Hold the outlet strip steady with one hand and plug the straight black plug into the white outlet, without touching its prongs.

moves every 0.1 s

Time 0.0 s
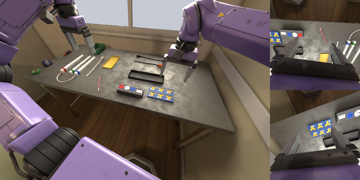C548 R547570332500600500409500541094e585526258 L443551356500600500409500541094e399539298

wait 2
R500501500e502497501 L500501500e498500501
Re504494501 Le495499502
Re506489502 Le493499504
Re508486502 Le492498504
Re509484503 Le491497505
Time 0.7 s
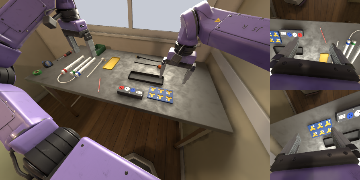C548 R547574332500600500409500541094e586527258 L443555356500600500409500541094e398542299

Re509483503 Le490496504
Re509482503 Le491495504
Re508482503 Le491495503
Re507484503 Le493495503
R500499500e506486503 L500499500e494495502
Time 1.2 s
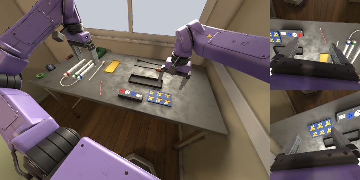C548 R547585332500600500409500541094e590530260 L443566356500600500409500541094e394550300

Re505489502 Le496495501
hold
hold
hold
hold
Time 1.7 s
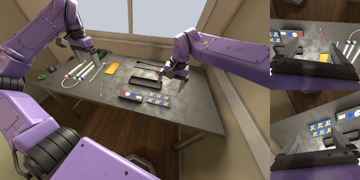C548 R547588332500600500409500541094e590531260 L443569356500600500409500541094e393553300

B501500501
B508500508
B520500520
B535501535
L500502504 B547502548
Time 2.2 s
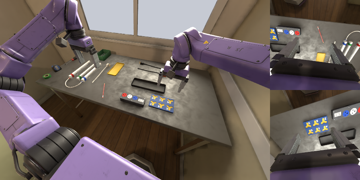C548 R547587332500600501409499541094e590531257 L443568356500600501409500541094e394553302

R500502505 B557503557
B562503561
R498500500 B562504562
L499500499 B558503559
B552503551
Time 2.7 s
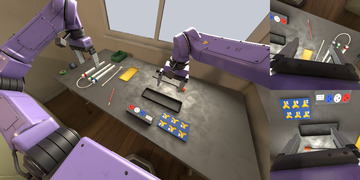C548 R547588332500600500409500541094e590531256 L443569355500600500409500541094e393553299

B541502539
B528501527
R500498497 L500498497 B513501510
R501497495 L501497496 B507500496
B511500480
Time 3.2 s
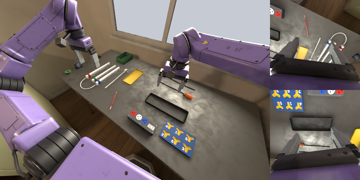C548 R547587332500600500409500541094e590531261 L443568356500600500409500541094e393553300

B521500464
R504503504 L505502505 B530499449
B537498436
R504502502 L505501503 B541498428
B543497425
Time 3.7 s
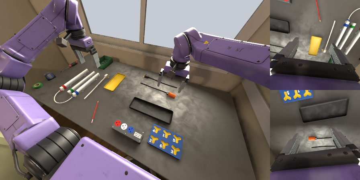C548 R547588332500600500409500541094e589531259 L443569355500600500409500541094e390553295

B543497425
B541497429
B537498438
B531498448
B523499463
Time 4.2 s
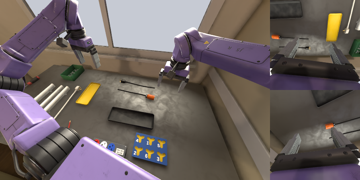C548 R547588332500600500409500541094e589531259 L443569356500600500409500541094e391552297

L498498496 B513499479
R497498497 L496498496
R496498498
hold
hold
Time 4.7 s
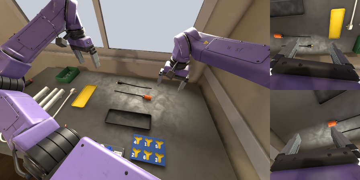C548 R547587332500600500409500541094e591531260 L443568356500600500409500541094e394553301

hold
hold
hold
hold
L503505504500503500472
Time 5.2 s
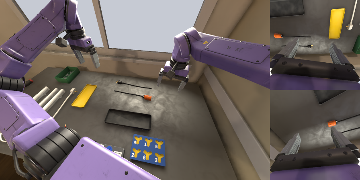C548 R547588332500600500409500541094e591531260 L443569356500600500409500541094e393553301

L507511510500508500500
L510516515500519500500
L512519517500530500500
L512520518500540500500
L512519517500545500500
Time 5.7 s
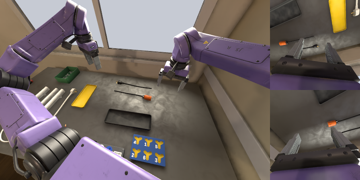C548 R547588332500600500409500541094e591531260 L447575361500600500427500568066e395553303

L511519517500547500500
L511519516501547499500
L511519516501547499500
L511518516501547499500
L511518516500548500500
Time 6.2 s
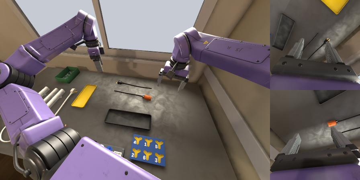C548 R547588332500600500409500541094e591531260 L451582368500600500482500598066e398552306

L512518516500548500500
L511518517500548500500
L511518517501547500500
L511519517501547500500
L511519516501547499500
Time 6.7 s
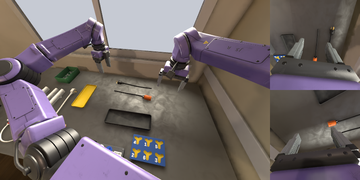C548 R547588332500600500409500541094e590531260 L455590374499600500545500589066e403550310

L511518516500548499500
L511518516500548500500
L511518516500548500500
L511518516501548500500
L511518516501548499500
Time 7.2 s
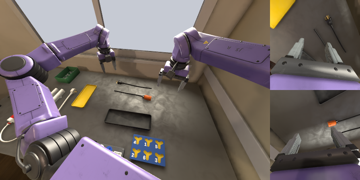C548 R547588332500600500409500541094e590531260 L460597381500600500590501544066e408550314

L511518516501548499500
L511519516500547500500
L511519516500547501500
L509519516500546504500
L508519515501545507500
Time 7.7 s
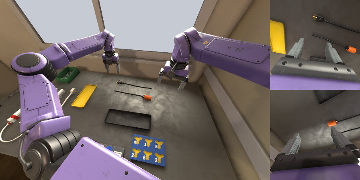C548 R547588332500600500409500541094e590531260 L464604387498600500598502482066e414550319

L507518514501544509500
L506518514500544510500
L506518514499543511500
L506518514498543512500
L506519513497543512500
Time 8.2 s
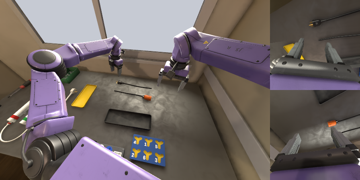C548 R547588332500600500409500541094e590531260 L466611392484599504571514431066e423549323

L506519513495543512500
L505519512494542513500
L505519512493542513500
L505520511492541514500
L504521510491541514500
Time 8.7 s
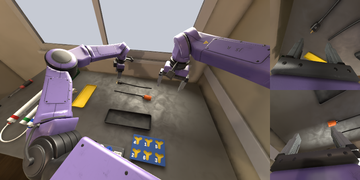C548 R547588332500600500409500541094e590531260 L468619397471595508519514403066e433550327

L504524510489540514500
L504528510489538513500
L504534508491529509500
L503537506494519505500
L502532503
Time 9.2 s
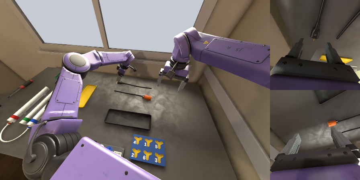C548 R547588332500600500409500541094e590531260 L469631400461592510477501403066e442555330

L501524502
L501514500
L500507500500501500500
hold
hold
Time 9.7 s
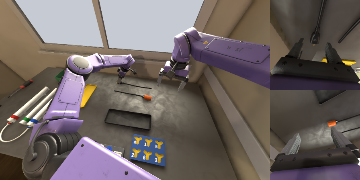C548 R547588332500600500409500541094e590531260 L469636401461592511474501403066e443558331

hold
L501504500
L501509500
L502516500
L501521500
L501522500
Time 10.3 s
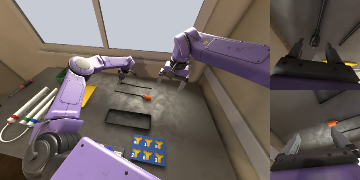C548 R547588332500600500409500541094e590531260 L470640401461592511474500403066e444561332

L500520500
L500516500
L500511500
hold
L500503500
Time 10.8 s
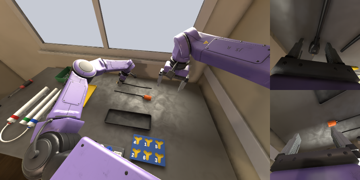C548 R547588332500600500409500541094e590531260 L470646401461592511474501403066e445564332

hold
hold
hold
L500500499500500500460
L500500499500500500460
L500500500500500500460
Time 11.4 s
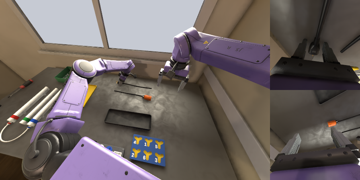C548 R547588332500600500409500541094e590531260 L470646401462592511474501403033e445564332

L500500500500500500467
L500498500
L500492500
L500483500
L501466499499500497500
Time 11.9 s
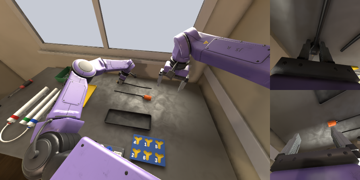C548 R547588332500600500409500541094e590531260 L470645401462592511474501403030e445563332

L502452498497500493500
L503444496494501487500
L504444494492502482500
L504446489490502479500
L505448485490503478500
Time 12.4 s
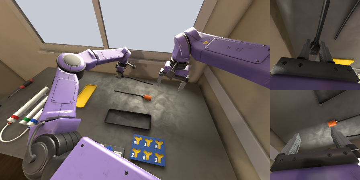C548 R547588332500600500409500541094e590531260 L471625399477597505473498404030e437555329

L504451478490503477500
L504454470490503477500
L502460462490502476500
L501467455490502476500
L501476450490502476500
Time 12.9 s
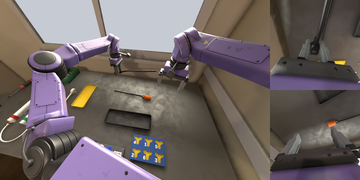C548 R547588332500600500409500541094e590531260 L472608388508599493468496405030e421551322

L501484446490502477500
L503489444490502477500
L504491442490503476500
L507491442490502476500
L508491442490502476500
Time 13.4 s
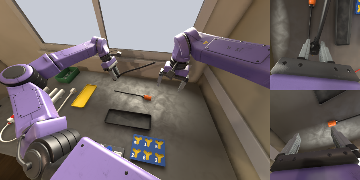C548 R547588332500600500409500541094e590531260 L473603367538591481464495407030e401559312

L511491443491502476500
L513491443491502476500
L515491444491502476500
L516491444491501476500
L517490445491501476500
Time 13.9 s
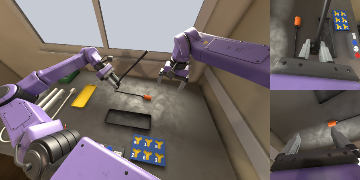C548 R547588332500600500409500541094e590531260 L478600345563572471461497408030e388572300

L518490445491501476500
L519490447491501476500
L520490448491500477500
L519491451492500481500
L517492455494500485500
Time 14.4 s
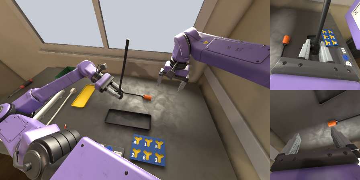C548 R547588332500600500409500541094e591531260 L485596325581546464460500409030e382585287

L513495465
L509497475498500495500
hold
hold
hold
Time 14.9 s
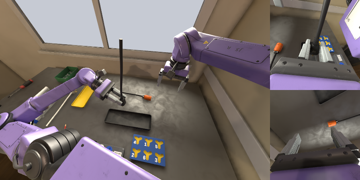C548 R547588332500600500409500541094e590531260 L489595315585538462459500409030e381590281

hold
hold
B500500500
B494500506
B481500518
B465499529
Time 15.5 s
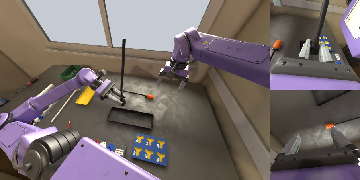C549 R547588331499600499409500541094e589531258 L489595315584538462459499409030e380590279

R495497495 B452499535
R496496494 L496497494 B444499542
R499498497 B442499546
B445499545
B454499539
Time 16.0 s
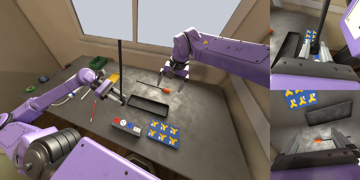C548 R547587332500600500409500541094e592531262 L489595316585538463460500409030e383590286

B467500528
B483501513
R505502503 L505501503
hold
hold
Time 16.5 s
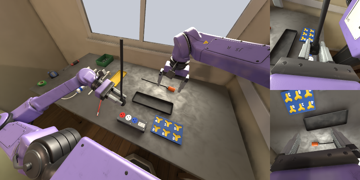C548 R547588332500600500409500541094e590531259 L489595315584538462459500409030e380590281

hold
hold
hold
hold
hold
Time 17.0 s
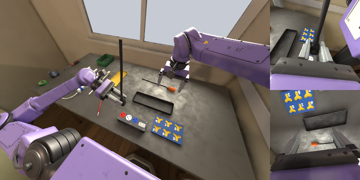C548 R547588332500600500409500541094e590531260 L489595315585538462459500409030e381590281

hold
hold
R496502496501504501492 L501501499 B500500500
R492506492501509503500 L502504499
R484513484502517506500 L505508498
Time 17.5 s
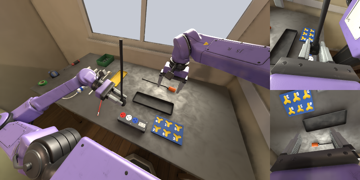C548 R546589331498600501411498546086e591531260 L489596315585538462459500409030e381590281

R477518476502524508500 L506511496
R471522470502530510500 L507514495
R467525467501534512500 L507515495
R466526466500535513500 L506517497
R466527466500536514500 L506518497
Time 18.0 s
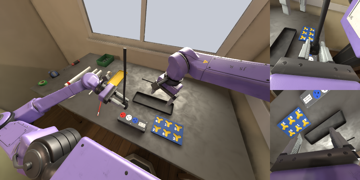C548 R534598320486599506438486577086e599534256 L492601314585538462459500409030e381590282

R467528466499536514500 L505518498500499499500
R468530467497536515500 L504518497
R469533469496535516500e513510497 L504518498
R471536471495535516500e510510499 L503519498
R474539474494535516500 L503519499
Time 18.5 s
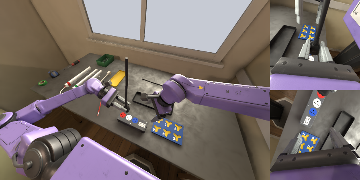C548 R522610308472595513483482597086e605538255 L494608313585537463460500408030e381590281

R476542477493534516500 L502519499
R481545482493533517500 L501518499
R485546486492531517500 L500518499
R490542491492528516500 L500516500
R494536495493523513500 L500514500
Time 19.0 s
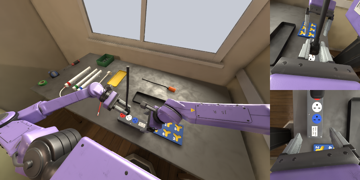C548 R516627302459589519528493596086e608544257 L494615313585537463460500408030e381590282

R497527498494517510500 L500510500
R499519499496512507500 L500507500
R499511500
hold
R500502500
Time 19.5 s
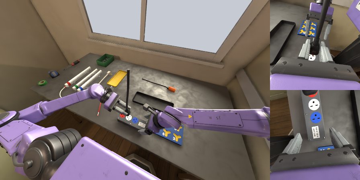C548 R515633301454587520541500591086e609549259 L494618313585537463460500408030e381589282

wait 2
R500501500 L501500500
R500503500 L501502500
R500506501 L501504500
R500507501 L501505500
R500508501 L501505499
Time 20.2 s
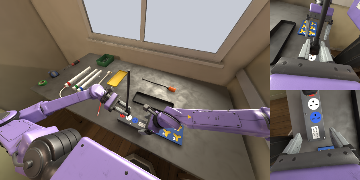C548 R515635301454587520541500591086e608549260 L494619313585537463460500408030e381589283

R500508501 L501505499500500499500
R499508501 L501505500
R499508501 L501506500
R499508501 L501506500
R500507500 L501506500
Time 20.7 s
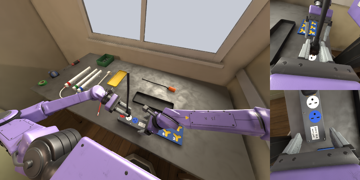C548 R515638302454587520541500591086e608551261 L495621313586536463460501408030e381589283

R500507500500501500500 L501505500
R500507500 L501505500
R500508500 L501505500
R500508500 L500506500500501500500
R500508500 L501506500
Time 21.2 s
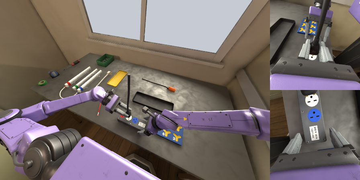C548 R515641302455587521541500591086e607552262 L495623313586536463460501408030e382588284

R501508500 L501505500
R501507500 L501505500
R500505500
R500503500
hold
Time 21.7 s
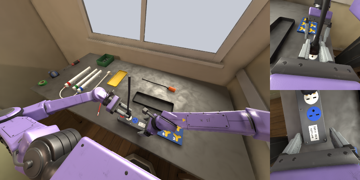C548 R515643302454587521541500591086e606553263 L495625313585536462459501409030e382587286

R500500500500500500460
R500500500500500500460
R500500500500500500460
R500500500500500500490
R500500500500500500490
R500500500500500500490
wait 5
L500502500
L500505500499500500500
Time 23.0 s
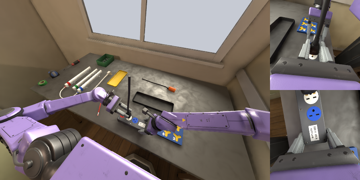C548 R515644302454587521541500591066e606553263 L495625313585536462459501409030e382587286

L500507500
L500507500
L500507500
L500508500
L500508500
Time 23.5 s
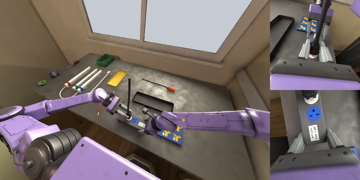C548 R515644302454587521541500591066e606553263 L495628313585536462459500409030e382587287

L500508500
L500509500
L500509500
L500510500
L500511500
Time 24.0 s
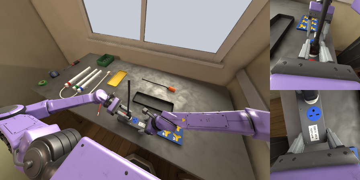C548 R515644302454587521541500591066e606553263 L495630313586535462459500409030e383586288

L500512500
L500513500
L500514500
L500515500
L500514500
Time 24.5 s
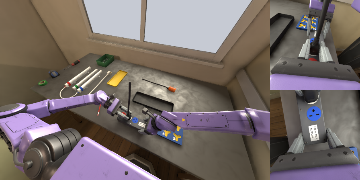C548 R515644302454587521541500591066e606553264 L495632313586534462459500409030e383586290

R500500501 L500500501500500500500
L501500500501500502500
hold
hold
L500500500
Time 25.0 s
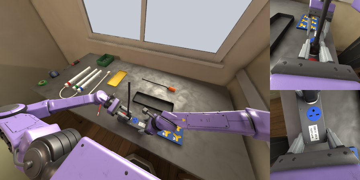C548 R515643302454587521541500591066e607553263 L495632313586535462459500409030e383586289

hold
L500500500
L501499500500500501500
L501498500
L501497499
L500496499
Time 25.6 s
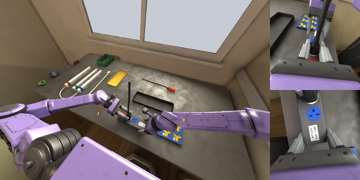C548 R515644302454587521541500591066e607553263 L495632313585536462459500409030e383586289

L500496499500500500500
hold
hold
hold
L500501499499500499534
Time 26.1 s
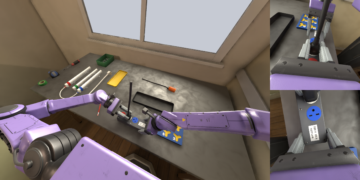C548 R515644302454586521541500591066e607553263 L495631313585537462459500409030e383586288

R500501500500500500520 L500502499
hold
L500503500500500500500
hold
R501499499 L500500500
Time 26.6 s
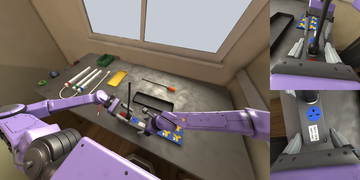C548 R515644302454586521541500591086e606553263 L495632313585536462459500409064e383586288

R502494499 L498495501
R503487498 L495488503
R506476497 L489476505
R508465495 L483466507
R511457493 L478459509
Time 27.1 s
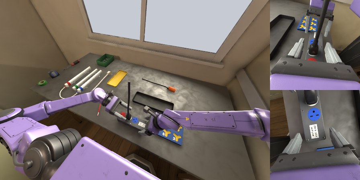C548 R516638301454586521541500591086e609551260 L493626314585536462459500409064e382589284

R512455493 L476458510
R512458493 L477461509
R510465494 L480467508
R508474496 L485475506
R505482497 L490483505
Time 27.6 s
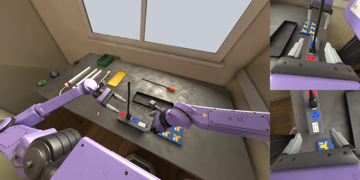C548 R520623299454586521541500591086e615546250 L484612318585536462460500409064e380593277

R503490499 L494490503
hold
hold
hold
hold
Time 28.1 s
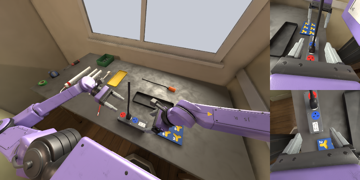C548 R521620299454586521541500591086e615545249 L483609318585536462459500409064e380593276

hold
hold
hold
hold
hold
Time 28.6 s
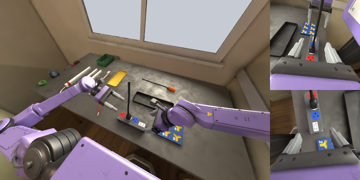C548 R521620299454586521541500591086e615545249 L483609318585536462459500409064e380593276

hold
hold
hold
hold
hold
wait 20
done
